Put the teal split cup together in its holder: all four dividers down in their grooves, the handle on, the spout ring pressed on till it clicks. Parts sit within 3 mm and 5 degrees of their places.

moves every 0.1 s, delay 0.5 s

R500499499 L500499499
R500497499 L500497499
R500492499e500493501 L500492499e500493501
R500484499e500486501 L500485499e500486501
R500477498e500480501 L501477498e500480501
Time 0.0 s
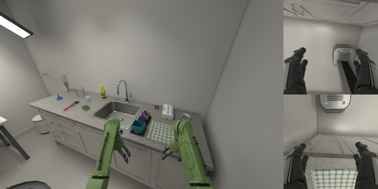C526 R555652341500600500404500528126t518426647i518574647m482574647r482426647e554608266 L463652347500600500596500472126t518574647i518426647m482426647r482574647e459617275

R500476498e500478501 L501475498e500479501
R501477499e500478501 L500477499e500479502
R501478499e500478501 L500477499e500479502
R500478499e500478501 L500477499e500479501
R500478499e500478501 L500478499e500479501
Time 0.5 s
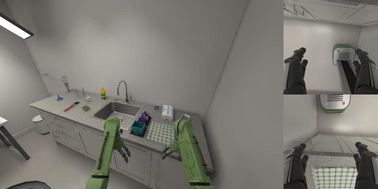C526 R555651341500600500404500528126t518426647i518574647m482574647r482426647e553608266 L463651347500600500596500472126t518574647i518426647m482426647r482574647e459617275

R500479499e500479501 L500479499e500479501
R500479498e500479501 L500479498e500479501
R500478498e500479501 L500479498e500479500
R500480499e500480501 L500480499e500479500
R500486499e500484501 L501485499e500484500
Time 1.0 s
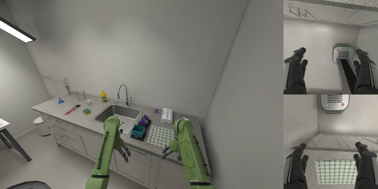C526 R555650341500600500404500528126t518426647i518574647m482574647r482426647e554608266 L463650347500600500596500472126t518574647i518426647m482426647r482574647e459617275

R501493499e500492500 L501493499e500493500
L500498499
hold
hold
hold
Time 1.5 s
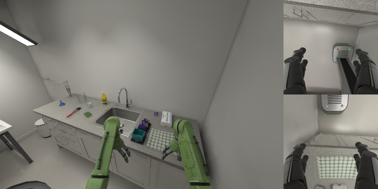C526 R555651341500600500404500528126t518426647i518574647m482574647r482426647e554608266 L463651347500600500596500472126t518574647i518426647m482426647r482574647e459617275

hold
B503500504
B510500513
B519499524
B527499534
B535499543
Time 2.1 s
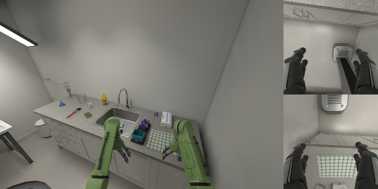C526 R555651341500600500404500528126t518426647i518574647m482574647r482426647e554607266 L463652347500600500596500472126t518574647i518426647m482426647r482574647e459616275

B541500551
B546500557
B550501562
B552501565
B552501566
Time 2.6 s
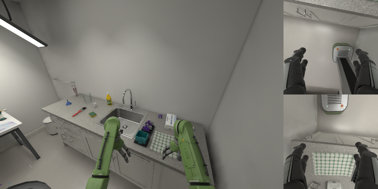C525 R555651342500600500404500528126t518426647i518574647m482574647r482426647e554607269 L463651348500600500596500472126t518574647i518426647m482426647r482574647e460616278

B552500566
B550500563
B547500559
B542500553
B537500546
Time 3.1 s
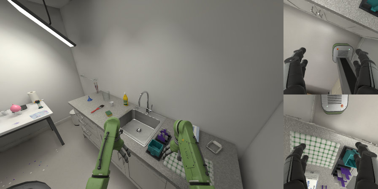C526 R555652342500600500404500528126t518426647i518574647m482574647r482426647e553607267 L463651347500600500596500472126t518574647i518426647m482426647r482574647e459616275

B530500537
B522500528
B513499518
hold
hold
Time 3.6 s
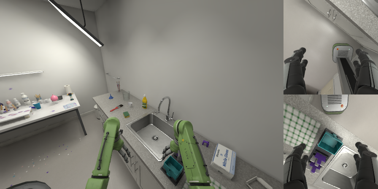C526 R554652341500600500404500528126t518426647i518574647m482574647r482426647e553607265 L463652347500600500596500472126t518574647i518426647m482426647r482574647e459616274

hold
hold
hold
R500501502
hold
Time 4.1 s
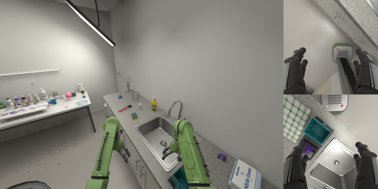C526 R555651340500600500404501528126t518426647i518574647m482574647r482426647e554607264 L463652346500600500596500472126t518574647i518426647m482426647r482574647e459616273

hold
hold
hold
R505501500500497500500t500503500i500498500m500498500r500502500
R511503504500492500500t500508500i500492500m500492500r500508500
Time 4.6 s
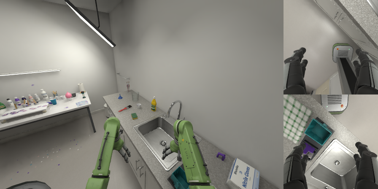C526 R555651342500600500404500528126t518426647i518574647m482574647r482426647e554607267 L463652347500600500596500472126t518574647i518426647m482426647r482574647e459616275

R519506508500487500500t500512500i500488500m500488500r500512500
R526509510500482500500t500510500i500489500m500489500r500511500
R533510512501477500500t500508500i500489500m500489500r500511500
R537511514501473500500t500506500i500489500m500489500r500511500
R537511514501473500500t500505500i500489500m500489500r500511500
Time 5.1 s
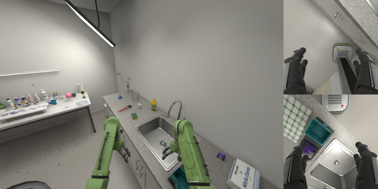C526 R555652342500600500403500526126t518427647i518573647m482573647r482427647e554607267 L463651347500600500596500472126t518574647i518426647m482426647r482574647e459616275

R535510513501475500500t500505500i500489500m500489500r500511500
R530509511501478500500t500507500i500489500m500489500r500511500e514500515
R525507509501482500500t500508500i500489500m500489500r500511500e512501513
R520506507501485499500t500509500i500489500m500489500r500511500e510503511
R516504506501488499500t500509500i500488500m500488500r500512500e508504509
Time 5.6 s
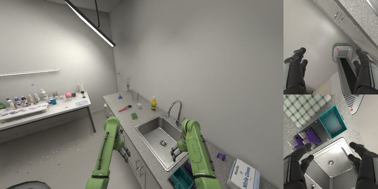C526 R570657348500600500401500489098t518442647i518556647m482556647r482444647e560606272 L463651347500600500596500472126t518574647i518426647m482426647r482574647e459616275

R511503503500492500500t500509500i500488500m500488500r500512500e506503507
R507501501500496500500t500508500i500487500m500487500r500513500
R503500500501498500500t500511500i500487500m500487500r500513500
Rt500512499i500487499m500487499r500513499
Rt500513499i500494499m500494499r500506499
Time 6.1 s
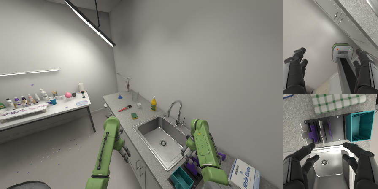C526 R586661354500600500412499452071t518453647i518539647m482539647r482461647e567605279 L463651347500600500596500472126t518574647i518426647m482426647r482574647e459616275

Rt500513500i500494500m500494500r500506500
Rt500512500
Rt500504499i500492498m500492498r500508498
R500499498t500518491i500471485m500471485r500529485
Rt500502500i500498499m500498499r500502499
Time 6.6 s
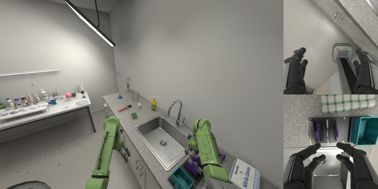C526 R589662356499600500417499445036t518468647i518521647m482521647r482479647e569606281 L463651347500600500596500472126t518574647i518426647m482426647r482574647e459616275

Rt500512496i500487494m500487494r500513494
Rt500494504i500513506m500509504r500491504
Rt500496502
Rt500495503
R500501499
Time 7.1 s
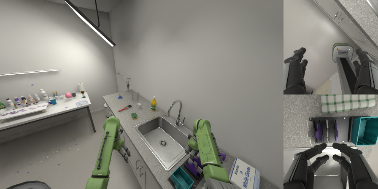C526 R589662356499600500417500445006t518485644i518507643m482507643r482493643e568606281 L463651347500600500596500472126t518574647i518426647m482426647r482574647e459616275

R501506501
R502512503
R503519505499499499500
R503523505
R502524503
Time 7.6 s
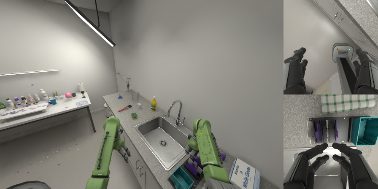C526 R589662356499600500417500445012t518485646i518513646m482513646r482487646e569606281 L463651347500600500596500472126t518574647i518426647m482426647r482574647e459616275

R501522500
R500518498
R499512498
R499508498
R500504499
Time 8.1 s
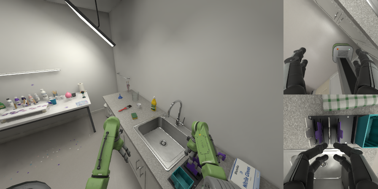C526 R590670358500600499417499444014t518485647i518515647m482515647r482485647e569608284 L463651347500600500596500472126t518574647i518426647m482426647r482574647e459616275

hold
hold
hold
hold
Rt500506500i500495500m500495500r500505500
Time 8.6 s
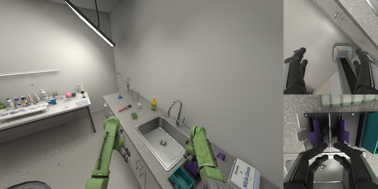C526 R590679358500600499417500444014t518485647i518515647m482515647r482485647e569612284 L463651347500600500596500472126t518574647i518426647m482426647r482574647e459616275

hold
Rt500506500i500494500m500495500r500505500
Rt500506500i500494500m500495500r500505500
Rt500505500i500494500m500495500r500505500
Rt500501500i500498500m500497500r500503500
Rt500510495i500484492m500486493r500514493
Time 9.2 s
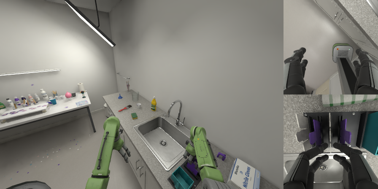C526 R591680358500600499417500444009t518488647i518513647m482513647r482487647e569612284 L463651347500600500596500472126t518574647i518426647m482426647r482574647e459616275

Rt500520488i500470481m500473483r500527483
Rt500527482i500462472m500465474r500535474
Ri500464473
Rt500526483i500463473
Ri500463474m500466476r500534476
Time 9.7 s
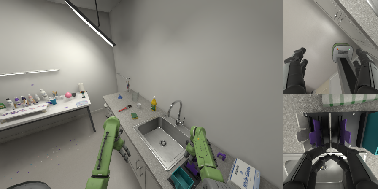C526 R591680358500600499417500444000t518493648i518508648m482507647r482493647e569612284 L463651347500600500596500472126t518574647i518426647m482426647r482574647e459616275

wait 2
R500496498
R500490498
R500481499
R500472499
R500464499
R500458499
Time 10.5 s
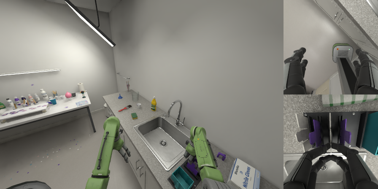C526 R591680358500600499417500444000t518495646i518507646m482505645r482495645e569612284 L463651347500600500596500472126t518574647i518426647m482426647r482574647e459616275

R497458497
R492463494
R484474488
R475486482
R466495476499500500500
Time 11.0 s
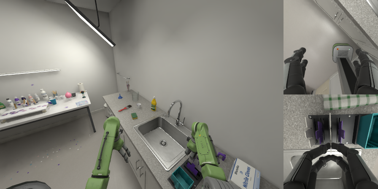C526 R591668358500600500417500444000t518495646i518507646m482505645r482495645e569608284 L463651347500600500596500472126t518574647i518426647m482426647r482574647e459616275

R461499472
R460500472
R461501473498500500500
R465502476e486510482
R471504480e489513485 Le500500502
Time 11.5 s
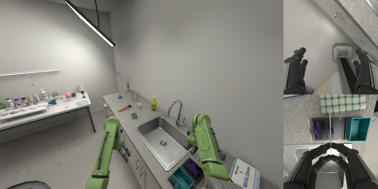C526 R584652354500600500417500444000t518495646i518507646m482505645r482495645e566602279 L463651347500600500596500472126t518574647i518426647m482426647r482574647e459616275

R478508485
R487513490
R494515494
R498511497
R500506498
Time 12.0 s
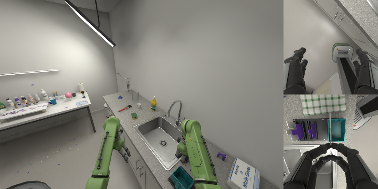C526 R564651340501600499417500444000t518495646i518507646m482505645r482495645e557607266 L463651347500600500596500472126t518574647i518426647m482426647r482574647e459616275

hold
hold
hold
R500502500499500500500
R500506500498500501500
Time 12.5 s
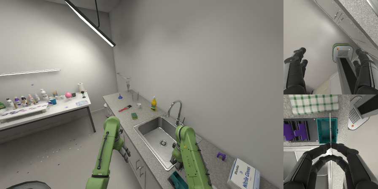C526 R557658336501600498417500444000t518495646i518507646m482505645r482495645e554613262 L463651347500600500596500472126t518574647i518426647m482426647r482574647e459616275

R501507500
R501508500
R500510499
R500513498
R500519498
R500524499
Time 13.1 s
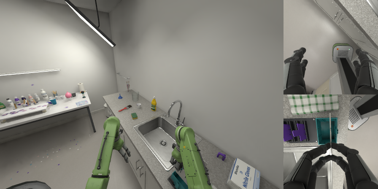C526 R557659336500600496417498444000t518495646i518507646m482505645r482495645e554613263 L463651347500600500596500472126t518574647i518426647m482426647r482574647e459616275

R500524499
R500519499
R500513499
R500508499
hold
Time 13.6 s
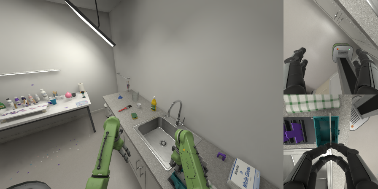C526 R557667336500600496417498444000t518495646i518507646m482505645r482495645e554618263 L463651347500600500596500472126t518574647i518426647m482426647r482574647e459616275

hold
hold
R501500498t500520489i500470481m500473483r500527483
R501501498t500507497i500489495m500490496r500510496
Rt500499500i500501500m500501500r500499500
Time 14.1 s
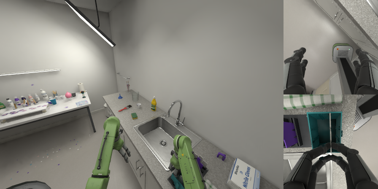C526 R557676336500600496417498444000t518495646i518507646m482505645r482495645e554623262 L463651347500600500596500472126t518574647i518426647m482426647r482574647e459616275

R500498499t500499500i500501500
R500492499t500499499i500501499m500501499r500499499
R500484499t500498499i500501499m500501499r500499499
R502476500t500494500i500505500m500505500r500495500
R506473503t500493500i500507500m500506501r500494501
R515480509i500505500m500506501r500494501
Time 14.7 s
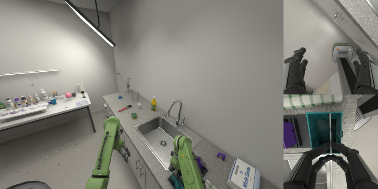C526 R557677336500600496417498444000t518494647i518508647m482506646r482494646e554623262 L463651347500600500596500472126t518574647i518426647m482426647r482574647e459616275

R525491515501500500500t500498500i500502500m500504501r500496501
R534497521
R539499525
R544499528501500500500
R546500529502500500500
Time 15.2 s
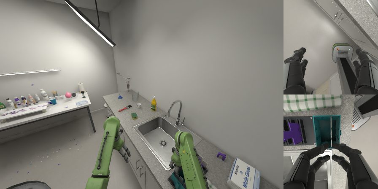C526 R558668337500600497417498444009t518487646i518513646m482511646r482489646e555618263 L463651347500600500596500472126t518574647i518426647m482426647r482574647e459616275

R546499530
R546499529502500499500
R543500527
R538503524502501499500
R527513518e517485520
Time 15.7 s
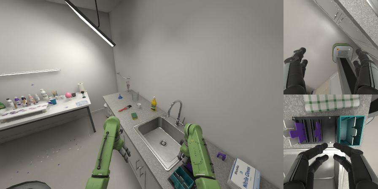C526 R577665349499600497417498444013t518485646i518515646m482514646r482486646e563613276 L463651347500600500596500472126t518574647i518426647m482426647r482574647e459616275

R517524511502500499500e511494513 Le500499502
R508527504e506502507
R502523500e502505503
R499518498
R498510499
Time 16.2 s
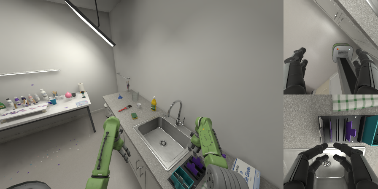C526 R600666365499600498417498444013t518485646i518515646m482514646r482486646e576603293 L463651347500600500596500472126t518574647i518426647m482426647r482574647e459616275

R499505499501500500500
hold
R499499498
hold
hold
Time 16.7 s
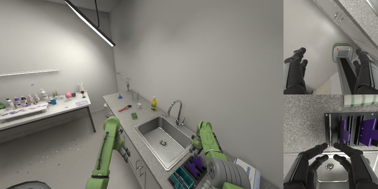C526 R605678368500600499417499444013t518485646i518515646m482514646r482486646e579602297 L463651347500600500596500472126t518574647i518426647m482426647r482574647e459616275

hold
hold
hold
hold
hold
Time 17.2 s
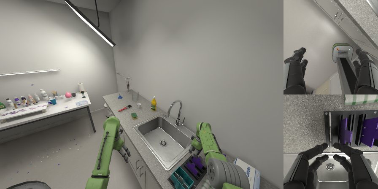C526 R605680368500600500417500444013t518485646i518515646m482514646r482486646e579603297 L463651347500600500596500472126t518574647i518426647m482426647r482574647e459616275

R499498497t500504500i500496500m500495500r500505500
hold
Rt500504500i500496500m500495500r500505500
Rt500504500i500495500m500495500r500505500
Rt500504500m500495500r500505500
Rt500504500i500495500m500495500r500505500
Rt500504500i500495500
Rt500508496i500486493m500486493r500514493
Rt500518489i500473483m500473482r500527482
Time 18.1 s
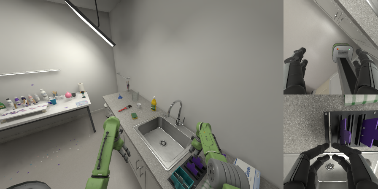C526 R605680368500600500417500444006t518489646i518511646m482510647r482490647e579603296 L463651347500600500596500472126t518574647i518426647m482426647r482574647e459616275

Rt500526483i500463473m500463472r500537472
R500495498t500525484i500465475m500465474r500536474
R500488498m500464474
R499478498
R499467498
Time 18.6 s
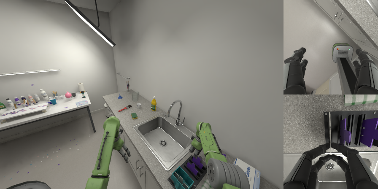C526 R605680368500600500417500444000t518493646i518507647m482506647r482494647e579603296 L463651347500600500596500472126t518574647i518426647m482426647r482574647e459616275

R499458498
R499454498
R494458494e497491499
R484467488
R473480481
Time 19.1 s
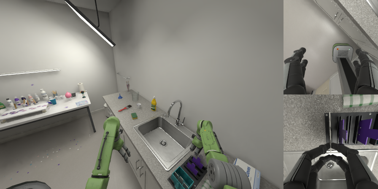C526 R605673368500600500417500444000t518494645i518506646m482505646r482495646e578602295 L463651347500600500596500472126t518574647i518426647m482426647r482574647e459616275

R464491475499500500500
R457499470
R454501468498500500500
R454501468e477509472
R455501469
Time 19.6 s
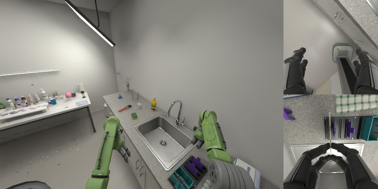C526 R600652365500600501417501444000t518494645i518506646m482505646r482495646e576598292 L463651347500600500596500472126t518574647i518426647m482426647r482574647e459616275

R459502471
R464503474498500500500
R472506480
R482513487
R490516493
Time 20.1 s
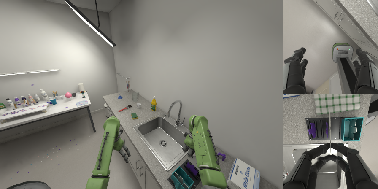C526 R577652350501600500417501444000t518494645i518506646m482505646r482495646e564607277 L463651347500600500596500472126t518574647i518426647m482426647r482574647e459616275

R497513496
R500507498
hold
R500500499
hold
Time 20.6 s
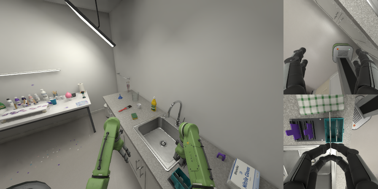C526 R562656340501600499417500445000t518494645i518506646m482505646r482495646e556612266 L463652347500600500596500472126t518574647i518426647m482426647r482574647e459617275

hold
hold
hold
R501500499
hold
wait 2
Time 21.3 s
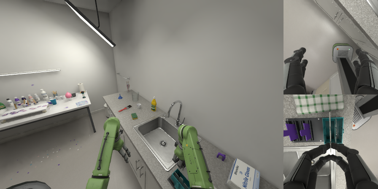C526 R562659339501600498417500444000t518494645i518506646m482505646r482495646e556614265 L463652347500600500596500472126t518574647i518426647m482426647r482574647e459617275

R500502500499500501500
R500506501498500502500
R500507500
R501508499
R501510499
R500513498
R500519498
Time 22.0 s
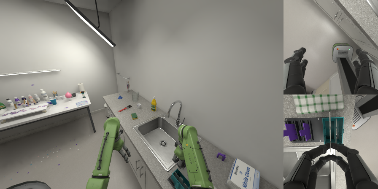C526 R562660340500600497417498444000t518494645i518506646m482505646r482495646e556614266 L463652347500600500596500472126t518574647i518426647m482426647r482574647e459617275

R500524499
R500523499
R500520499
R500514499
R500508499
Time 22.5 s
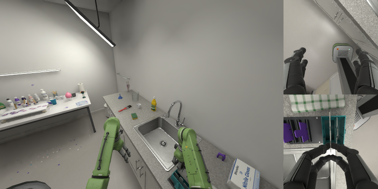C526 R562666340499600496417497444000t518494645i518506646m482505646r482495646e556617266 L463652347500600500596500472126t518574647i518426647m482426647r482574647e459617275

hold
hold
hold
hold
R500500499t500513493i500480489m500480489r500520489
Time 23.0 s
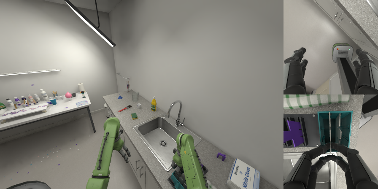C526 R562677340499600496417497444000t518494645i518506646m482505646r482495646e556623265 L463652347500600500596500472126t518574647i518426647m482426647r482574647e459617275

R500501499t499500500i500499500m500499500r500501500
Rt500499500i500501500m500501500r500499500
R500498498t500499500i500501500m500501500r500499500
R500493498t500499499i500501499m500501499r500499499
R500487499t500498499i500502499m500502499r500498499
R500478499501500500500t500493500i500506500m500507500r500493500
R502472499502500501500
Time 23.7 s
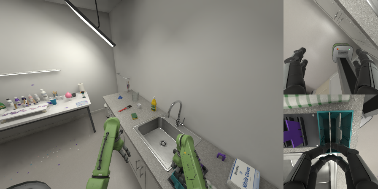C526 R562678340499600496417497444000t518493646i518507646m482505646r482494646e556624265 L463652347500600500596500472126t518574647i518426647m482426647r482574647e459617275

R510475501503500502500t500496501
R519482504504500502500
R527490507504500502500m500501500
R533496509504500502500m500501500r500499500
R536499509505500502500e516498505
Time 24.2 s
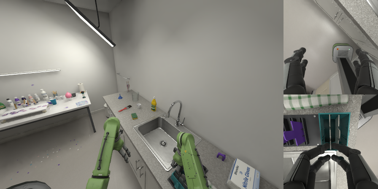C526 R562672340499600497417498444005t518489645i518510646m482509646r482491646e556622265 L463652347500600500596500472126t518574647i518426647m482426647r482574647e459617275

R536501509505500502500e516498505
R531505508505500502500
R523510505504501502500
R513513502
R504515500
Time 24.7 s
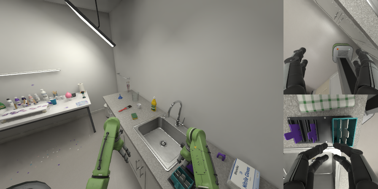C526 R573664343495600504417498444013t518485646i518514646m482514646r482486646e561619267 L463652347500600500596500472126t518574647i518426647m482426647r482574647e459617275

R500513499
R500508499
R500504499
hold
hold
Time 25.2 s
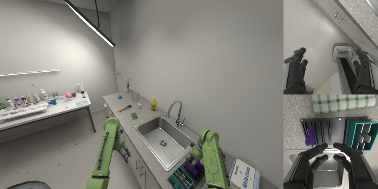C526 R587668348491599511417499445013t518485646i518514646m482515646r482485646e567620269 L463651347500600500596500472126t518574647i518426647m482426647r482574647e459616275

hold
Rt500504500i500496500m500495500r500505500
hold
Rt500504500i500495500
Rt500504500i500495500m500495500r500505500
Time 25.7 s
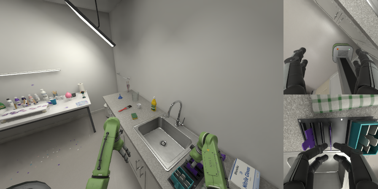C526 R587673348492599511417499445013t518485646i518514646m482515646r482485646e568622268 L463652347500600500596500472126t518574647i518426647m482426647r482574647e459616275

Rt500504500i500495500m500495500r500505500
Rt500504500i500495500m500495500r500505500
Rt500501500i500499500m500498500r500502500
Rt500509496i500485493m500486493r500514493
Rt500519489i500472483m500473483r500527483
Rt500526483i500464473m500464473r500536473
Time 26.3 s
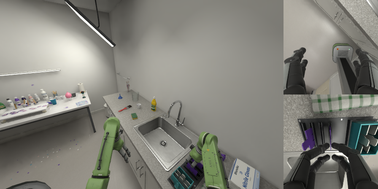C526 R587673348492599511417499445002t518491646i518509647m482509647r482491647e568622268 L463652347500600500596500472126t518574647i518426647m482426647r482574647e459616275

Ri500465475m500465475r500535475
Ri500465475
R500495499
R500488499
R499480499500503500500
R499474499499509500500
R500470499499516499500
R500470499498524499500
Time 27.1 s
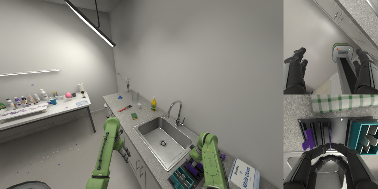C526 R587673348492599511417499445000t518494645i518506646m482505645r482495645e568622268 L463652347500600500596500472126t518574647i518426647m482426647r482574647e459616275

R498472498498529500500
R497473498498531500500
R494478495498531500500
R488485491499531499500
R482491487500531499500
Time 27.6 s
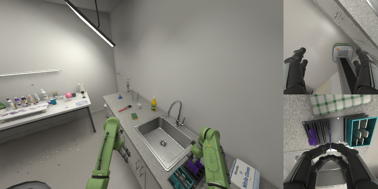C526 R588662348494599512410499457000t518494645i518506646m482505645r482495645e567618269 L463652347500600500596500472126t518574647i518426647m482426647r482574647e459616275

R478496485500531499500e487505490
R477499484500531500500e487501486 Le500501501
R477500484500530500500
R479501485501527499500
R482501487501524499500
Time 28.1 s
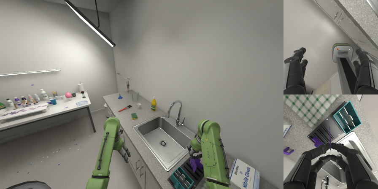C526 R585649346501599510401500513000t518494645i518506646m482505645r482495645e565614269 L463652347500600500596500472126t518574647i518426647m482426647r482574647e459616275

R485500489501520500500
R488500491501515500500
R492502493500511500500
R495503495500507500500
R497503497500503500500
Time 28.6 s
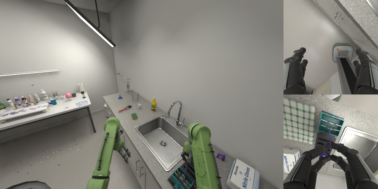C526 R573649338508599510423500564000t518494645i518506646m482505645r482495645e558618262 L463652347500600500596500472126t518574647i518426647m482426647r482574647e459617275

hold
hold
hold
R501503498501501501500
R501506498501502501500
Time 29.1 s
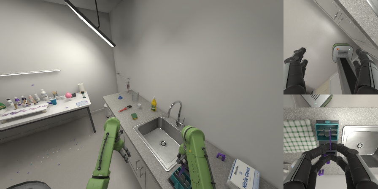C526 R567650334512599508443500582000t518494645i518506646m482505645r482495645e555621259 L463652347500600500596500472126t518574647i518426647m482426647r482574647e459617275

R501508499
R500508499
R500508499
R500508499501500501500
R500511499
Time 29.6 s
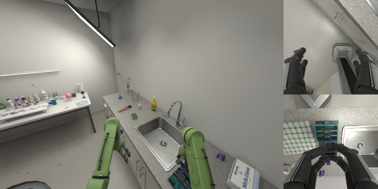C526 R567652334511599509445499583000t518494645i518506646m482505645r482495645e555622259 L463652347500600500596500472126t518574647i518426647m482426647r482574647e459617275

R500515499500500500500
R500522499
R500526499
R500525498
R500520498
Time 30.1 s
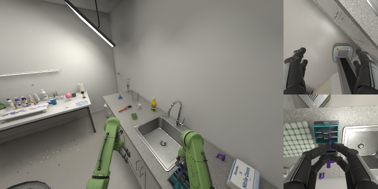C526 R567657334510599509445498584000t518494645i518506646m482505645r482495645e555626258 L463652347500600500596500472126t518574647i518426647m482426647r482574647e459617275

R500514499
R500509499
R500504498
hold
hold
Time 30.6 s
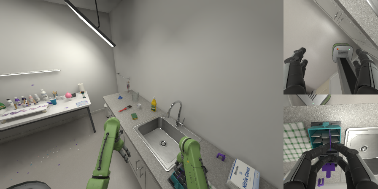C526 R567669334510599509445498584000t518494645i518506646m482505645r482495645e555633256 L463652347500600500596500472126t518574647i518426647m482426647r482574647e459617275

R500500499t500513494i500480490m500481490r500519490
Rt500499500i500499500m500499500r500501500
R500500499i500501500m500501500r500499500
R500500499t500499500i500501500m500501500r500499500
R500494499t500499499i500502499m500501499r500499499
R501487499500499500500t500498499i500502499m500502499r500498499
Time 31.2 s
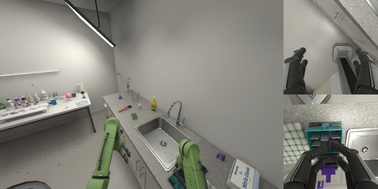C526 R567673334510599509445498584000t518494645i518506646m482505645r482495645e555636255 L463652347500600500596500472126t518574647i518426647m482426647r482574647e459617275

R502483500500492500500t500494500i500507500m500506500r500494500
R505483502499484500500m500506501r500494501
R512488506498479501500m500505501r500495501
R518494510498475501500t500499501m500503501r500497501
R522498513499472501500
R524498515500471500500
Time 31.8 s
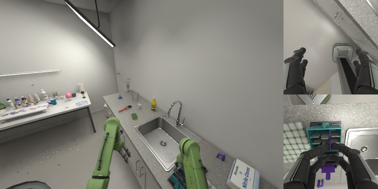C526 R567669334510599509443498582003t518490645i518509646m482508645r482492645e555634256 L463652347500600500596500472126t518574647i518426647m482426647r482574647e459617275

R525499516500471500500m500501500r500499500
R525499515500471500500
R525499515501471500500
R524499515501471500500
R524499514502471500500
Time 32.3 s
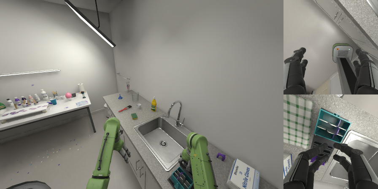C526 R576665340504599510413499549014t518485647i518515646m482514647r482486647e559629261 L463652347500600500596500472126t518574647i518426647m482426647r482574647e459617275

R524499515502471500500
R523499514502472500500
R522499513503474500500
R519503511503477500500
R515508508502482499500
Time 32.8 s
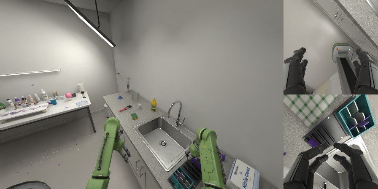C526 R589665349498599510400498496014t518485647i518515646m482515647r482485647e567623270 L463652347500600500596500472126t518574647i518426647m482426647r482574647e459617275

R508514504502490499500
R502517501
R500513499501499500500
R500508499
hold
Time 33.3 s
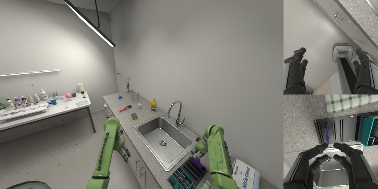C526 R600667356492599511414499450014t518485647i518515646m482515647r482485647e575616278 L463652347500600500596500472126t518574647i518426647m482426647r482574647e459617275

R499500499
hold
hold
hold
hold
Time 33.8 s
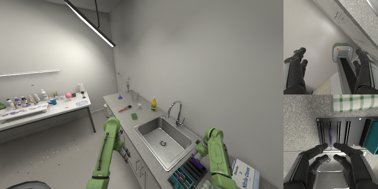C526 R602674357491599512417499444014t518485647i518515646m482515647r482485647e576618279 L463652347500600500596500472126t518574647i518426647m482426647r482574647e459617275

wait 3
Rt500505500i500495500m500495500r500505500
hold
Rt500505500m500495500r500505500
Rt500505500i500495500m500495500r500505500
Rt500505500i500495500m500495500r500505500
Rt500505500i500495500m500495500r500505500
Rt500505498i500493497m500493497r500507497
Rt500515492i500478488m500479488r500521488
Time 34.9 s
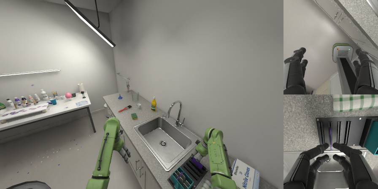C526 R602674357492599512417500444007t518489647i518512647m482512647r482488647e576618279 L463652347500600500596500472126t518574647i518426647m482426647r482574647e459617275

R499496499t500523485i500466477m500468478r500532478
R499488499t500526483i500463474m500465474r500535474
R499479498500503500500i500463474m500465475r500535475
R499470498499509500500
R499463498498517499500
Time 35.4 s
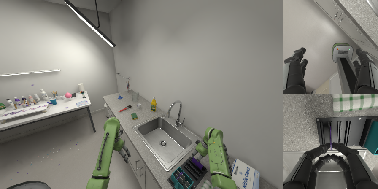C526 R602673357492599512417500444000t518494647i518509647m482507647r482493647e576618279 L463652347500600500596500472126t518574647i518426647m482426647r482574647e459617275

R498461498497525499500
R494465494498530500500e495485502
R488474489498531500500
R481485481498531499500
R475494474499531499500
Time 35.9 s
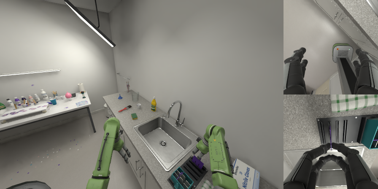C526 R602665357492599512413499450000t518496646i518507646m482505645r482495645e576615279 L463652347500600500596500472126t518574647i518426647m482426647r482574647e459617275

R471498470499531500500
R470500469499531500500
R470501470500531499500e481507474
R471501472500530499500e482501473
R473501474500527500500e485501476
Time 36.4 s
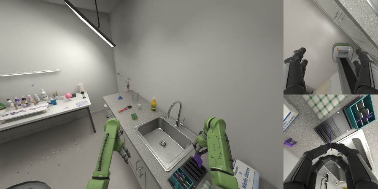C526 R597651353500599511400500502000t518496646i518507646m482505645r482495645e571613277 L463653347500600500596500472126t518574647i518426647m482426647r482574647e459618275

R477501477500523500500
R482502480500519500500
R485502484500516500500
R489503488500511500500
R494503492500507500500
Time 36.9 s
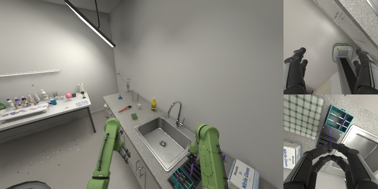C526 R582650338508599510418501557000t518496646i518507646m482505645r482495645e561618262 L463653347500600500596500472126t518574647i518426647m482426647r482574647e459618275

R497503496
R499502498500501500500
hold
hold
hold
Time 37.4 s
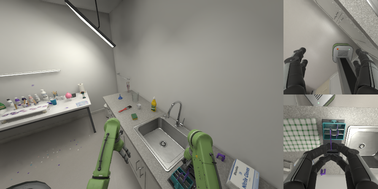C526 R572651328511599508441500581000t518496646i518507646m482505645r482495645e556621254 L463653347500600500596500472126t518574647i518426647m482426647r482574647e459618275

hold
R501503498501501500500
R501506497
R501507497501501500500e500504496
R501507498e500503497
R500508499e500505499
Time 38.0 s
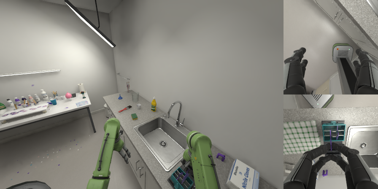C526 R571652327512599508444500583000t518496646i518507646m482505645r482495645e556622253 L463653347500600500596500472126t518574647i518426647m482426647r482574647e459618275

R500509499e500505499
R500511499
R500516499
R500522499
R500526499
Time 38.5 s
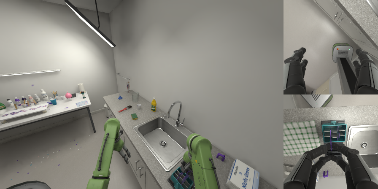C526 R572655327512599509445499584000t518496646i518507646m482505645r482495645e556624251 L463653347500600500596500472126t518574647i518426647m482426647r482574647e459618275

R500525499
R500520498
R500514498
R500508499
R500503499
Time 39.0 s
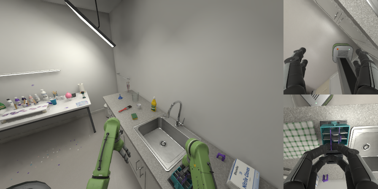C526 R572664327512599509445499584000t518496646i518507646m482505645r482495645e556628250 L463653347500600500596500472126t518574647i518426647m482426647r482574647e459618275

hold
hold
R500500499t500513493i500479489m500481490r500519490
R500501499t500499500i500499500m500499500r500501500
Ri500501500m500501500r500499500
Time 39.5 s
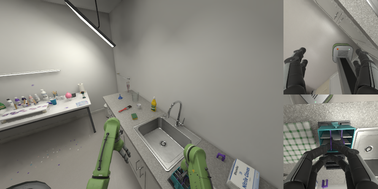C526 R572673327512599509445499584000t518496646i518507646m482505645r482495645e556634248 L463653347500600500596500472126t518574647i518426647m482426647r482574647e459618275

R500499499t500499500i500502500m500501500r500499500
R500495499t500499499i500502499m500501499r500499499
R500490499500500501500t500498499i500502499m500502499r500498499
R500486499498500503500t500492500i500507500m500506500r500494500
R501484499496500505500t500493501i500505501m500506501r500494501
R501485500495500506500i500503501m500506501r500495501
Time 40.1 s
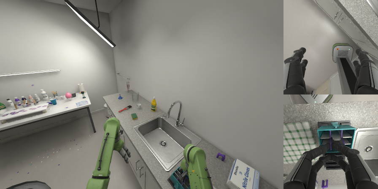C526 R572673327512599509445499584000t518493646i518509647m482507646r482493646e556634248 L463653347500600500596500472126t518574647i518426647m482426647r482574647e459618275

R501490499495500506500
R501493499496500505500r500498500
R500495499498500503500
R500498499499500502500e501493502
hold
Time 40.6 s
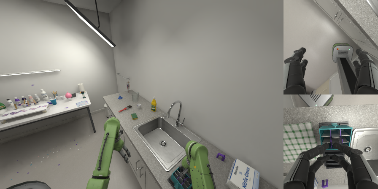C526 R572668327508599506445499584012t518487646i518515646m482511646r482488646e557630251 L463653347500600500596500472126t518574647i518426647m482426647r482574647e459618275

hold
hold
hold
hold
hold
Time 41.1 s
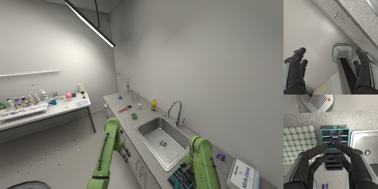C526 R572665327500600500445500584014t518485647i518515647m482515646r482485646e558625254 L463653347500600500596500472126t518574647i518426647m482426647r482574647e459618275

R500500499
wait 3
B500496505
B500484519
B500470536
B500460548
B500458550
B499465541
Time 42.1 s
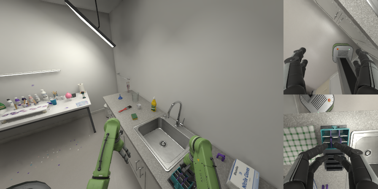C526 R572665327500600500445500584014t518485647i518515647m482515646r482485646e558625255 L463653347500600500596500472126t518574647i518426647m482426647r482574647e459618275

B499478525
hold
hold
hold
hold
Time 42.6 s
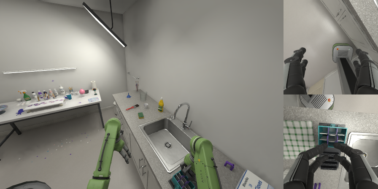C526 R573665327500600500445500584014t518485647i518515647m482515646r482485646e559625254 L464653347500600500596500472126t518574647i518426647m482426647r482574647e460618275

hold
hold
hold
hold
hold
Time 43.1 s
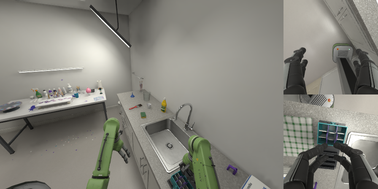C526 R571665327500600500445500584014t518485647i518515647m482515646r482485646e559625254 L462654347500600500596500472126t518574647i518426647m482426647r482574647e460618275

hold
R504497502501496499500t500495500i500505500m500505500r500495500
R514497503501492498500t500491500i500509500m500509500r500491500
R527499505502486497500
R537500509503480496500
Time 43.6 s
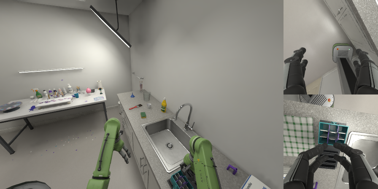C525 R571665328499600500445499584014t518485647i518515647m482515646r482485646e557625255 L463653348499600500596501472126t518574647i518426647m482426647r482574647e458618276

R545500512503475495500
R550500514503473494500
R551501514503471493500
R551500514502471492500
R551500514502471491500
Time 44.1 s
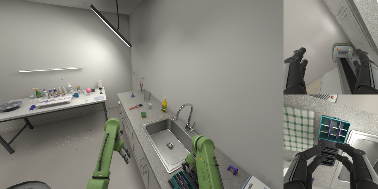C526 R579665329502600502436500576028t518478647i518522647m482522646r482478646e561625256 L463653347500600500596500472126t518574647i518426647m482426647r482574647e460618275

R551500514502471491500
R552500514501471490500
R552500515501471490500
R552501515500472489500
R552502514499472489500
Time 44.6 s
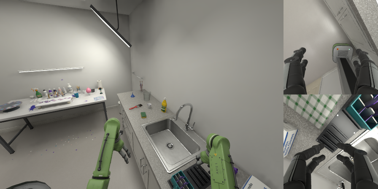C526 R605665337510599509407506535031t518476647i518524647m482524647r482476646e569622263 L463653347500600500596500472126t518574647i518426647m482426647r482574647e459618275

R549504514499473489500
R546507513499475489500
R539511511499479490500
R531514508499483492500
R520517505500488494500
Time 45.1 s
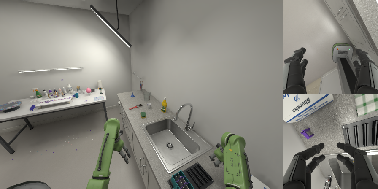C526 R633666346519597517404522482031t518476647i518524647m482524647r482476646e581618271 L463653347500600500596500472126t518574647i518426647m482426647r482574647e459618275

R511517503500493496500
R503514501
R499509499
hold
R499500499
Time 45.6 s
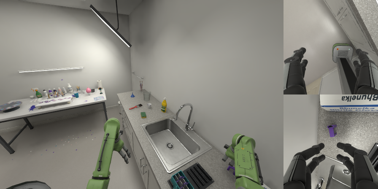C526 R657672353526594523425535443031t518476647i518524647m482524647r482476646e592613277 L463653347500600500596500472126t518574647i518426647m482426647r482574647e459618275

hold
hold
hold
hold
R499500498
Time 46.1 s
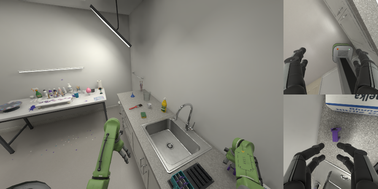C526 R660678354528593525430537439031t518476647i518524647m482524647r482476646e594614278 L463653347500600500596500472126t518574647i518426647m482426647r482574647e459618275

R498500498
hold
R499499499
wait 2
R499504499
R500510499500499500500
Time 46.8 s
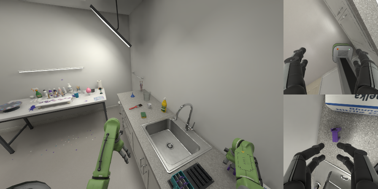C526 R660679354528593525430537439031t518476647i518524647m482524647r482476646e594614278 L463653347500600500596500472126t518574647i518426647m482426647r482574647e459618275

R500516498
R500519498500499500500
R500519498500499500500
R499516499
R499511499
R499506499
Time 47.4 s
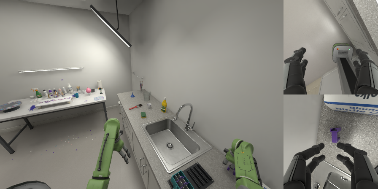C526 R660681354528593525431537438031t518476647i518524647m482524647r482476646e594614278 L463653347500600500596500472126t518574647i518426647m482426647r482574647e459618275

R499502499
hold
hold
hold
R498498497500499500500
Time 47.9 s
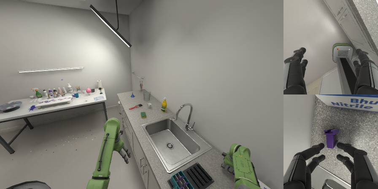C526 R660691354527593525431537438031t518476647i518524647m482524647r482476646e595615279 L463653347500600500596500472126t518574647i518426647m482426647r482574647e459618275

R497497497
hold
R498498498
hold
hold
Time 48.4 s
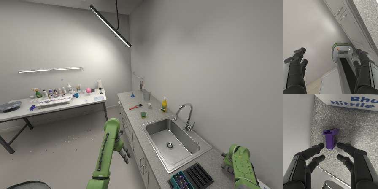C526 R660692354528593525431537438031t518476647i518524647m482524647r482476646e596615279 L463653347500600500596500472126t518574647i518426647m482426647r482574647e459618275

Rt500503500i500497500m500497500r500502500
Rt500505500i500494500m500495500r500504500
Rt500505500r500504500
Rt500505500i500494500m500495500r500504500
Rt500505500i500494500m500495500r500504500
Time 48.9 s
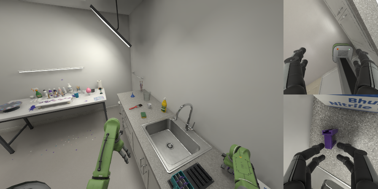C526 R660691353527593525432537437031t518476647i518524647m482524647r482476646e595616278 L463653347500600500596500472126t518574647i518426647m482426647r482574647e459618275

R499499499t500505500i500494500m500495500r500504500
Rt500500499i500499499m500495500r500504500
Rm500495500r500504500
Rm500495500r500504500
Rm500495500r500504500
Rt501500500m500495500r500504500
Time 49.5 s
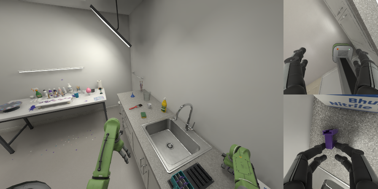C526 R660691353527593525432537437019t518483647i518517647m482517647r482481646e595616278 L463653347500600500596500472126t518574647i518426647m482426647r482574647e459618275

Rm500495500r500504500
Rm500495500r500505500
Rr500505500
Rr500505500
Rt499504499i500493498m500492497r500507497
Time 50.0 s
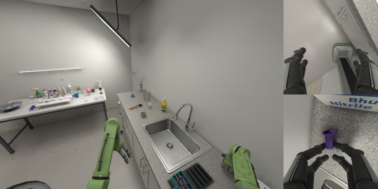C526 R660691353527593525432537437019t518482646i518517647m482510647r482487646e595616278 L463653347500600500596500472126t518574647i518426647m482426647r482574647e459618275

Rt499515494i500478490m500478487r500521488
Rt500524488i500466481m500466476r500532478
Rt500526486i500464478m500463472r500535474
Rr500535475
R499497499e501495501
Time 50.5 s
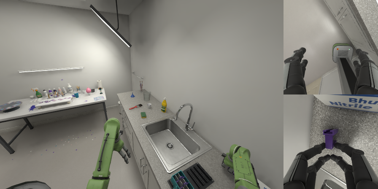C526 R660691353527593525432537437019t519482646i518517646m482506647r482492647e595616278 L463653347500600500596500472126t518574647i518426647m482426647r482574647e459618275

R499492499t500524488
R499485499500499500500i500464478
R498474498499496500500
R495467497498493500500
R482470496497491500500
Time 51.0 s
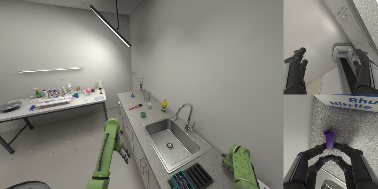C526 R660691353527593525432537437012t518486645i518514645m482504646r482494645e595616278 L463653347500600500596500472126t518574647i518426647m482426647r482574647e459618275

R469477493496489500500
R459484491495488500500
R453488491495488500500
R450490489496487500500
R449490488496486500500
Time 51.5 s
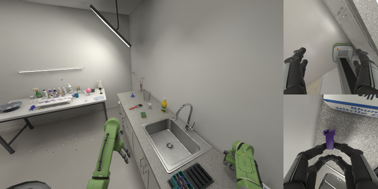C526 R659681353526593525435536433012t518486645i518514645m482504646r482494645e594614277 L463653347500600500596500472126t518574647i518426647m482426647r482574647e459618275

R448490487495486501500
R449490487495487501500e477499485
R449490486496487501500
R449490485496486501500
R449489484496486501500
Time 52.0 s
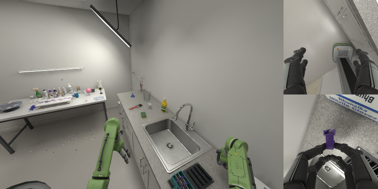C526 R638673349521595524452531418012t518486645i518514645m482504646r482494645e582619269 L463653347500600500596500472126t518574647i518426647m482426647r482574647e459618275

R450489483496486501500
R450490481496486501500
R451492480496486501500e484507482 Le500499501
R451493479497486501500i499464478
R451493478497486502500i499464478
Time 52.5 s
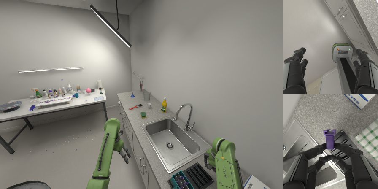C526 R610667341515596522475525407012t518486645i518514645m482504646r482494645e568620259 L463653347500600500596500472126t518574647i518426647m482426647r482574647e459618275

R452494477497486502500i499464478
R452496476497485501500i499464478
R452498475497486501500i498464478
R453499475497486502500i498464477
R455501476498486502500t501523488i498464477
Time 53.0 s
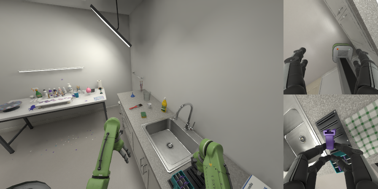C526 R584661332510598519499520402012t518486645i518514645m482504646r482494645e559621248 L463652347500600500596500472126t518574647i518426647m482426647r482574647e459617275

R458503477498487502500i498464478
R465510482498490501500i498464478
R474518489499492501500i498464478
R484521496i498464478
R493520501500498501500i498464478
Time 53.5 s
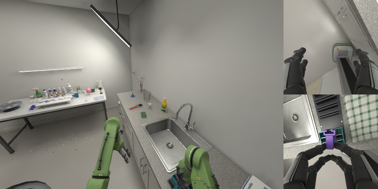C526 R558659319503599517525515404012t518486645i518514645m482504646r482494645e553620235 L463652347500600500596500472126t518574647i518426647m482426647r482574647e459617276

R497515502i498464478
R499509501i498463478
R500504499i498463478
Ri498463477
Ri499463477
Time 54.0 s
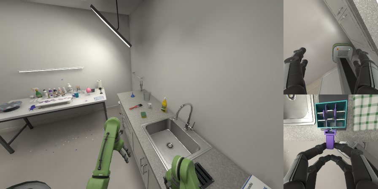C526 R541665312499599515540514410012t519486645i518514645m482504646r482494645e553623229 L463652348500600500596500472126t518574647i518426647m482426647r482574647e459617276

R500499499i499464477
Ri499464477
Ri499463477
Ri499463477
R501500500i499463477
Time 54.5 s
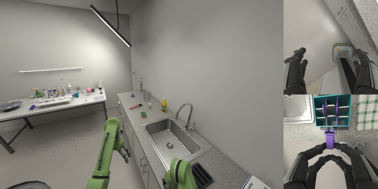C526 R540670313499599515541514410012t519486645i518514645m482504646r482494645e553626229 L463652347500600500596500472126t518574647i518426647m482426647r482574647e459617275

Ri499463477
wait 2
R502503499500498500500
R504505499499496500500
R504506499e500507502 Le500499500
R503507500e500510502 Le500498500
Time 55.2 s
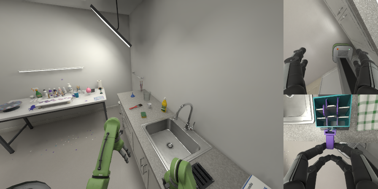C526 R541670313499599515541514410012t519486645i518514645m482504646r482494645e553626229 L463652347500600500596500472126t518574647i518426647m482426647r482574647e459617276

R502508500500500501500
R501507500499500503500
R501509499499500503500
R501510499499500503500
R500515499
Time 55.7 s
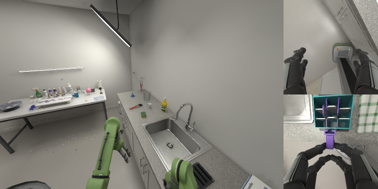C526 R542672313498599514544513411012t519486645i518514645m482504646r482494645e553626230 L463652347500600500596500472126t518574647i518426647m482426647r482574647e459616276

R500519499
R500516498
R500510499
R500504499
R500501498
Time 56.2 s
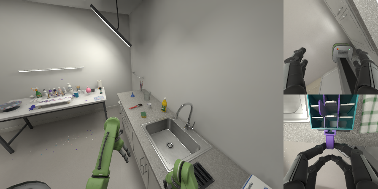C526 R542677314493599512543514411012t519486645i518514645m482504646r482494645e553629230 L463652347500600500596500472126t518574647i518426647m482426647r482574647e459616275

hold
hold
Rt499523489
hold
R500498499
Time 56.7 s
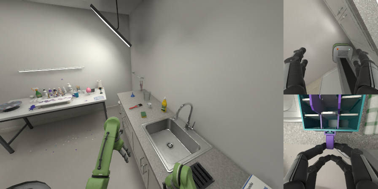C526 R542683314493599512544514411012t519486645i518514645m482504646r482494645e553632230 L463652347500600500596500472126t518574647i518426647m482426647r482574647e459616275

R500497499
hold
hold
R500500499t500521490i500466480m500466477r500532479
Rt500510496i500483493m500483491r500516492
R500500499t500499500i500500501m500499500r500501500
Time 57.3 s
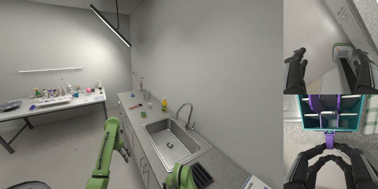C526 R542683313493599512543514411012t519486645i518514645m482504646r482494645e553632230 L463652347500600500596500472126t518574647i518426647m482426647r482574647e459616275

R500499499i500501500m500501500r500499500
R500493499t500499500i500501500m500501500r500499500
R500484499t500498500i500501499m500501499r500499499
R500473499t500496500i500503499m500503499r500497499
R501465499t500489500i500510499m500514499r500485500
R508468501499502500500t500484501i500515501m500523501r500479501
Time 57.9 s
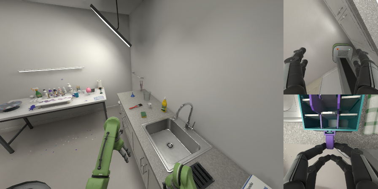C526 R542683313493599512543514411015t519484646i518516647m482505647r482493646e553632230 L463652347500600500596500472126t518574647i518426647m482426647r482574647e459616275

R517475504499503500500t500481501i500518501m500526501r500476501e501491511
R527485506499503500500t500481501i500519501m500524501r500478501e502495513
R536494508499503500500t500482500i500519500m500521500r500480500e504496513
R544499510499503499500t500482500i500519500m500520500r500481500e506499517
R550500511499503499500t500482500i500519500m500520500r500481500e509501520
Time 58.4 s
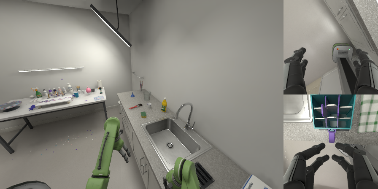C526 R543671313493599512543514411030t519476646i518522646m482513646r482484646e553628231 L463652347500600500596500472126t518574647i518426647m482426647r482574647e459616275

R553500510499504499500t500485500i500516500m500517500r500483500e512498521
R554499509499504499500t500492499i500509499m500511499e514494521
R554499508499504499500t500499499
R555499506499504499500
R555500503499504499500t500502500
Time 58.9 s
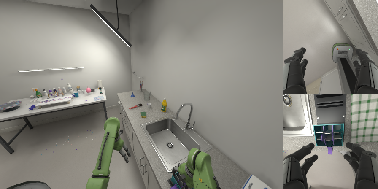C526 R561666318494599510538512408088t519446647i518550647m482548647r482452647e554625237 L463652347500600500596500472126t518574647i518426647m482426647r482574647e459616275

R555500500499504499500
R555500496499505498500
R555499493499505498500
R553499489499505499500
R553499485499504499500
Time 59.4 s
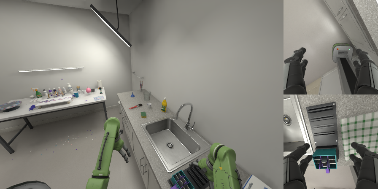C526 R591666323494600508531509405109t519437646i518562646m482562647r482438647e562623249 L463652347500600500596500472126t518574647i518426647m482426647r482574647e459616275

R551500480499504498500
R549499476499505498500
R547499472498505499500
R545499469498504499500
R543499466499504498500
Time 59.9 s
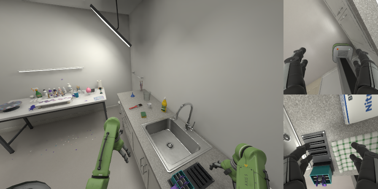C526 R621666319495600506523507403108t519438646i518562646m482562647r482438647e575619256 L463652347500600500596500472126t518574647i518426647m482426647r482574647e459616275

R540499464499504498500
R538499461499504499500
R537499460499504499500
R535500459498504498500
R534502458498504498500
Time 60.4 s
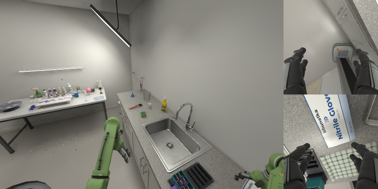C526 R648666305497600503515504401108t519438646i518562646m482562647r482438647e589615256 L463652347500600500596500472126t518574647i518426647m482426647r482574647e459616275

R532504458499504499500
R530506459499504499500
R525510465499503499500
R519513472499502499500
R512516481499502499500
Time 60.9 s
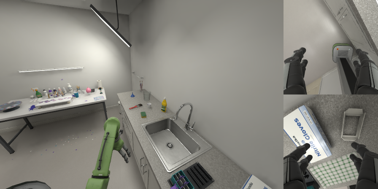C526 R669666284499600501507501400108t519438646i518562646m482562647r482438647e599612250 L463652347500600500596500472126t518574647i518426647m482426647r482574647e459616275

R506517489
R502514495
R499509499
R498504499
hold
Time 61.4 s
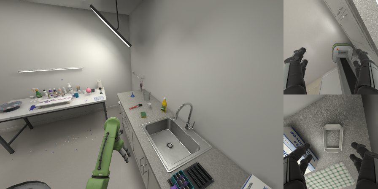C526 R683672265499600500501500400108t519438646i518562646m482562647r482438647e609611244 L463652347500600500596500472126t518574647i518426647m482426647r482574647e458616275

hold
hold
hold
hold
R498498500
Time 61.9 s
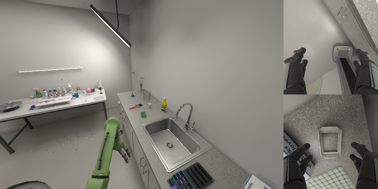C526 R684678263499600499500499400108t519438646i518562646m482562647r482438647e610613242 L463652347500600500596500472126t518574647i518426647m482426647r482574647e459616275

hold
R498498500
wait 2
R498504499
R498510500
R497516500
R498520501
R498522500
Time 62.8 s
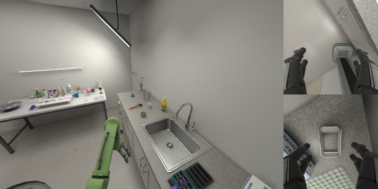C526 R684678264500600499500499400108t519438646i518562646m482562647r482438647e610614243 L463652347500600500596500472126t518574647i518426647m482426647r482574647e459616275

R498521500
R498519499
R499516499
R499510499
R498506499
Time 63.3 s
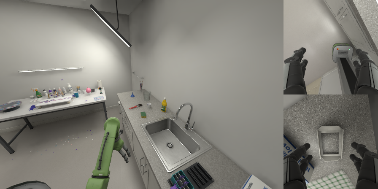C526 R684685264499600499501499400108t519438646i518562646m482562647r482438647e610616243 L463652347500600500596500472126t518574647i518426647m482426647r482574647e459616275

hold
hold
R499499499
hold
Rt500503500i500496500m500497500r500501499
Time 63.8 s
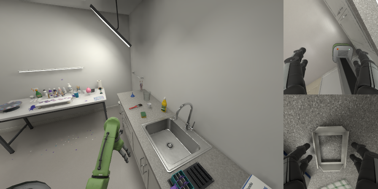C526 R683695264499600499500499400108t519438646i518562646m482562647r482438647e611619243 L463652347500600500596500472126t518574647i518426647m482426647r482574647e459616275

Rt500509500i500491500m500491500r500507499
Rt500512500i500487500m500488500r500511499
Ri500487500m500488500r500512500
Rt500506500i500489500m500488500r500512500
Rt500504500i500494500m500495500r500506500
Rt500502501i500486500m500487500r500514500
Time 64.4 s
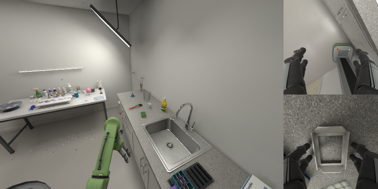C526 R684696264500600499500499400105t519440646i518560646m482561647r482439647e611620243 L463652347500600500596500472126t518574647i518426647m482426647r482574647e459616275

Rt500525498i500456490m500457490r500545491
Rt500545489i500434471m500434471r500567472
Rt500553484i500430463m500430463r500574462
Rt500552484m500431464
Rt500550485i500433465m500433466r500572464
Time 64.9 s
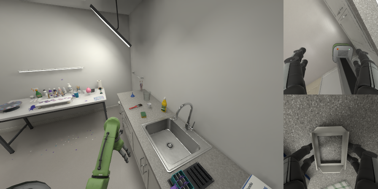C526 R684696264500600499501499400082t519450646i518548646m482548646r482451646e611620243 L463652347500600500596500472126t518574647i518426647m482426647r482574647e459616275

R498498500t500547487i500434468m500435469r500569468
R498492499t500544489i500437471m500437472r500567471
R499484499t500542490i500439474m500439475r500565474
R498473500500503499500t500541491i500440475m500440476r500564475
R495464502500507500500t500540491i500441476m500441477r500563476
R484460507500510500500
R473461512500511500500
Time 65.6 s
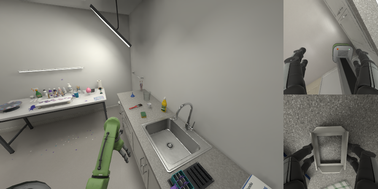C526 R683695264499600500501500400077t519451646i518545646m482545646r482452646e610620243 L463652347500600500596500472126t518574647i518426647m482426647r482574647e459616275

R464465516500512501500i500441477
R459469520500513501500
R455477522500513501500
R453485522500513501500
R451491523500513501500
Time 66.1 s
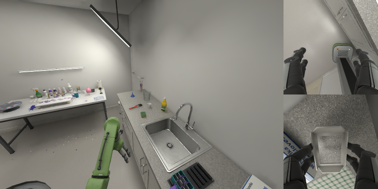C526 R679679266501600500489500401077t519451646i518545646m482545646r482452646e606617243 L463652347499600500596501472126t518574647i518426647m482426647r482574647e458616275

R451494524500513501500
R450497524500512501500
R450499523500512501500
R450500523500512502500
R451500524500512502500
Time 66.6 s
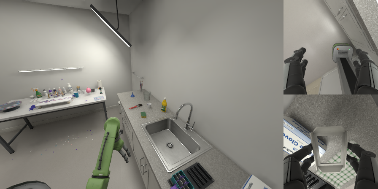C526 R657666277501600500466501406077t519451646i518545646m482545646r482452646e590619244 L463652347499600500596500472126t518574647i518426647m482426647r482574647e459616275

R451500524500512501500
R450501524500513501500e481503499
R451501523500513501500e483499499
R451500523500512501500e485499500
R451500523500512501500
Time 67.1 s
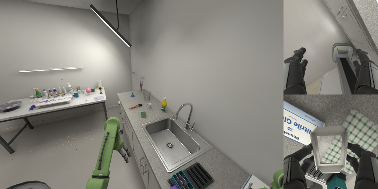C526 R630665291501600500445500416077t519451646i518545646m482545646r482452646e574623243 L463652347500600500596500472126t518574647i518426647m482426647r482574647e459616275

R451500524500512501500e489502504
R451500524500512501500e490501505
R452500523500512500500e491499507
R453500522500512500500e492500509
R456499521501511501500e493500511
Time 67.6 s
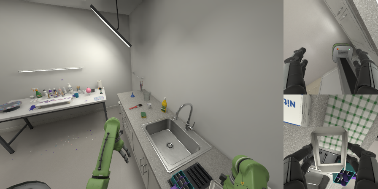C526 R604666304501600499427500431077t519451646i518545646m482545646r482452646e564625242 L463653347500600500596500472126t518574647i518426647m482426647r482574647e459617275

R461500518501509501500e494499512
R467501515501508501500e494499511
R476506511501506501500
R486511507500504501500
R494511503
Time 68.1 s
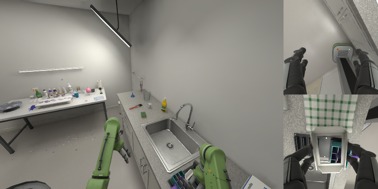C526 R578666317501600499414500450077t519451646i518545646m482545646r482452646e559625245 L463653347500600500596500472126t518574647i518426647m482426647r482574647e459617275

R498508500
R500504498
hold
hold
hold
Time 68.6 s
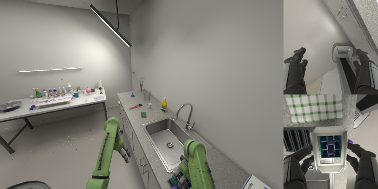C526 R564669324500600499408500460077t519451646i518545646m482545646r482452646e556626250 L463652347500600500596500472126t518574647i518426647m482426647r482574647e459617275

hold
hold
R501500499i500442477m500442478r500562477
R502500499
hold
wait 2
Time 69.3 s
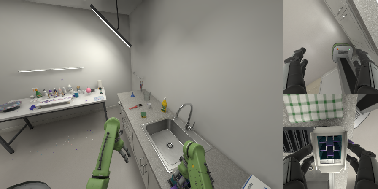C526 R564671324500600499408500460077t519451646i518545646m482545646r482452646e556628250 L463652347500600500596500472126t518574647i518426647m482426647r482574647e459617275

R499500499
R499502499501500499500
R499503498
R500504498
R500504498
R500504498
R500505499
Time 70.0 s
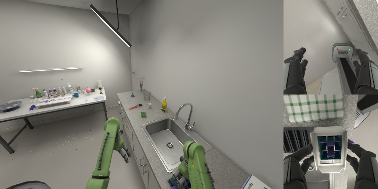C526 R564671324500600499408500460077t519451646i518545646m482545646r482452646e556628250 L463652347500600500596500472126t518574647i518426647m482426647r482574647e459617275

R500505499
R500505499
R500505499
R500505499
R500504499
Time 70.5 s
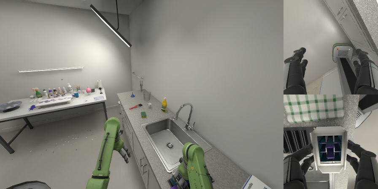C526 R564673323501600500408501460077t519451646i518545646m482545646r482452646e555630249 L463652347500600500596500472126t518574647i518426647m482426647r482574647e459617275

R500506498
R500508498
R500510498
R500512498t499539492
R500515498r500561478
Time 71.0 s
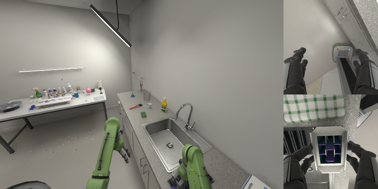C526 R564676324501600500408501460077t519451646i518545646m482545646r482452646e555631249 L463652347500600500596500472126t518574647i518426647m482426647r482574647e459617275

R500517498
R500518499t500538493m500443479r500560479
R500521499i500443479
R501501502500500500500
hold
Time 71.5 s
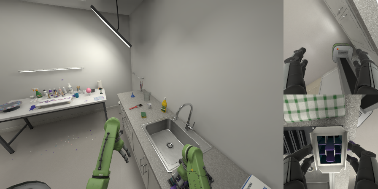C525 R564677325501600501408501460077t519451646i518545646m482545646r482452646e556632250 L463653348500600500596500472126t518574647i518426647m482426647r482574647e460617276

hold
hold
hold
hold
Rt500529497i500455488m500455488r500548489
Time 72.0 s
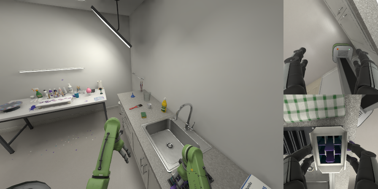C525 R565677325500600501408501460077t518451646i518544646m482545646r482451646e556632251 L463652348500600500596500472126t518574647i518426647m482426647r482574647e460617277

R501501502t500510500i500484499m500484499r500517499
Rt500499500i500500501m500500501r500499500
R501500502t500499500i500501500m500501500r500499500
R500495501t500498500m500501500r500498500
R500487501t500498500i500501500r500498500
R500474500t500494500i500505500m500505500r500495500 L500500499
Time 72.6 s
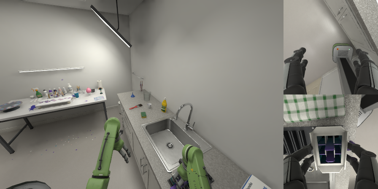C525 R564677325500600501408501461078t519451646i518545646m482545646r482451646e556632250 L463652348500600500596500472126t518574647i518426647m482426647r482574647e459617276

R500465498t500491500i500513500m500512500r500490500
R502460496t500490500i500514500m500514500r500489500
R506461496t500494500i500509500m500509500r500493500
R517471494
R529482491
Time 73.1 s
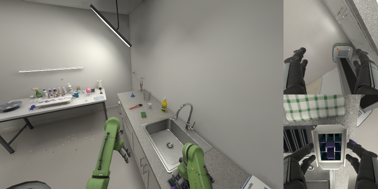C526 R564673325501600501408501460085t519448646i518549646m482549646r482449646e556631249 L463653347500600500596500472126t518574647i518426647m482426647r482574647e459617275

R538492488
R542498487
R539500487
R534499488
R527500490
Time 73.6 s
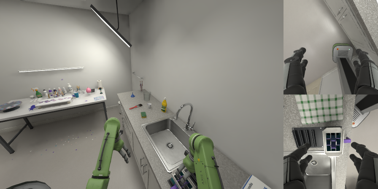C526 R570655323501600502408501460108t519438647i518562647m482562647r482438646e557619251 L463653347500600500596500472126t518574647i518426647m482426647r482574647e460617275

R521500493
R514500495
R508500496
hold
R501499499
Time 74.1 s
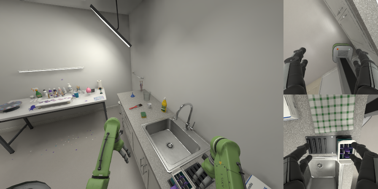C526 R590653317500600501408501460108t519438647i518562647m482562647r482438646e561616249 L463653347500600500596500472126t518574647i518426647m482426647r482574647e459617275

R500499499
hold
hold
hold
R499499499
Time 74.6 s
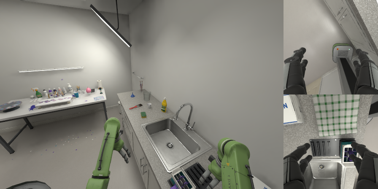C526 R595654315500600501408501460108t519438647i518562647m482562647r482438646e564616248 L463653347500600500596500472126t518574647i518426647m482426647r482574647e459617275

hold
R499500499
hold
hold
hold
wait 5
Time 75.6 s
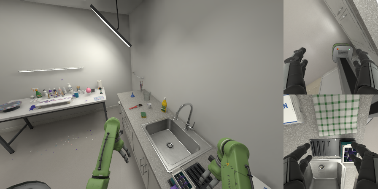C526 R595654315501600501408501460108t519438647i518562647m482562647r482438646e564616249 L463653347500600500596500472126t518574647i518426647m482426647r482574647e459617275

hold
hold
hold
hold
hold
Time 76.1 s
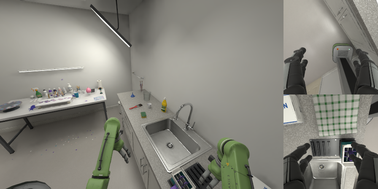C526 R595654315501600501408501460108t519438647i518562647m482562647r482438646e564616248 L463653347500600500596500472126t518574647i518426647m482426647r482574647e459617275

done
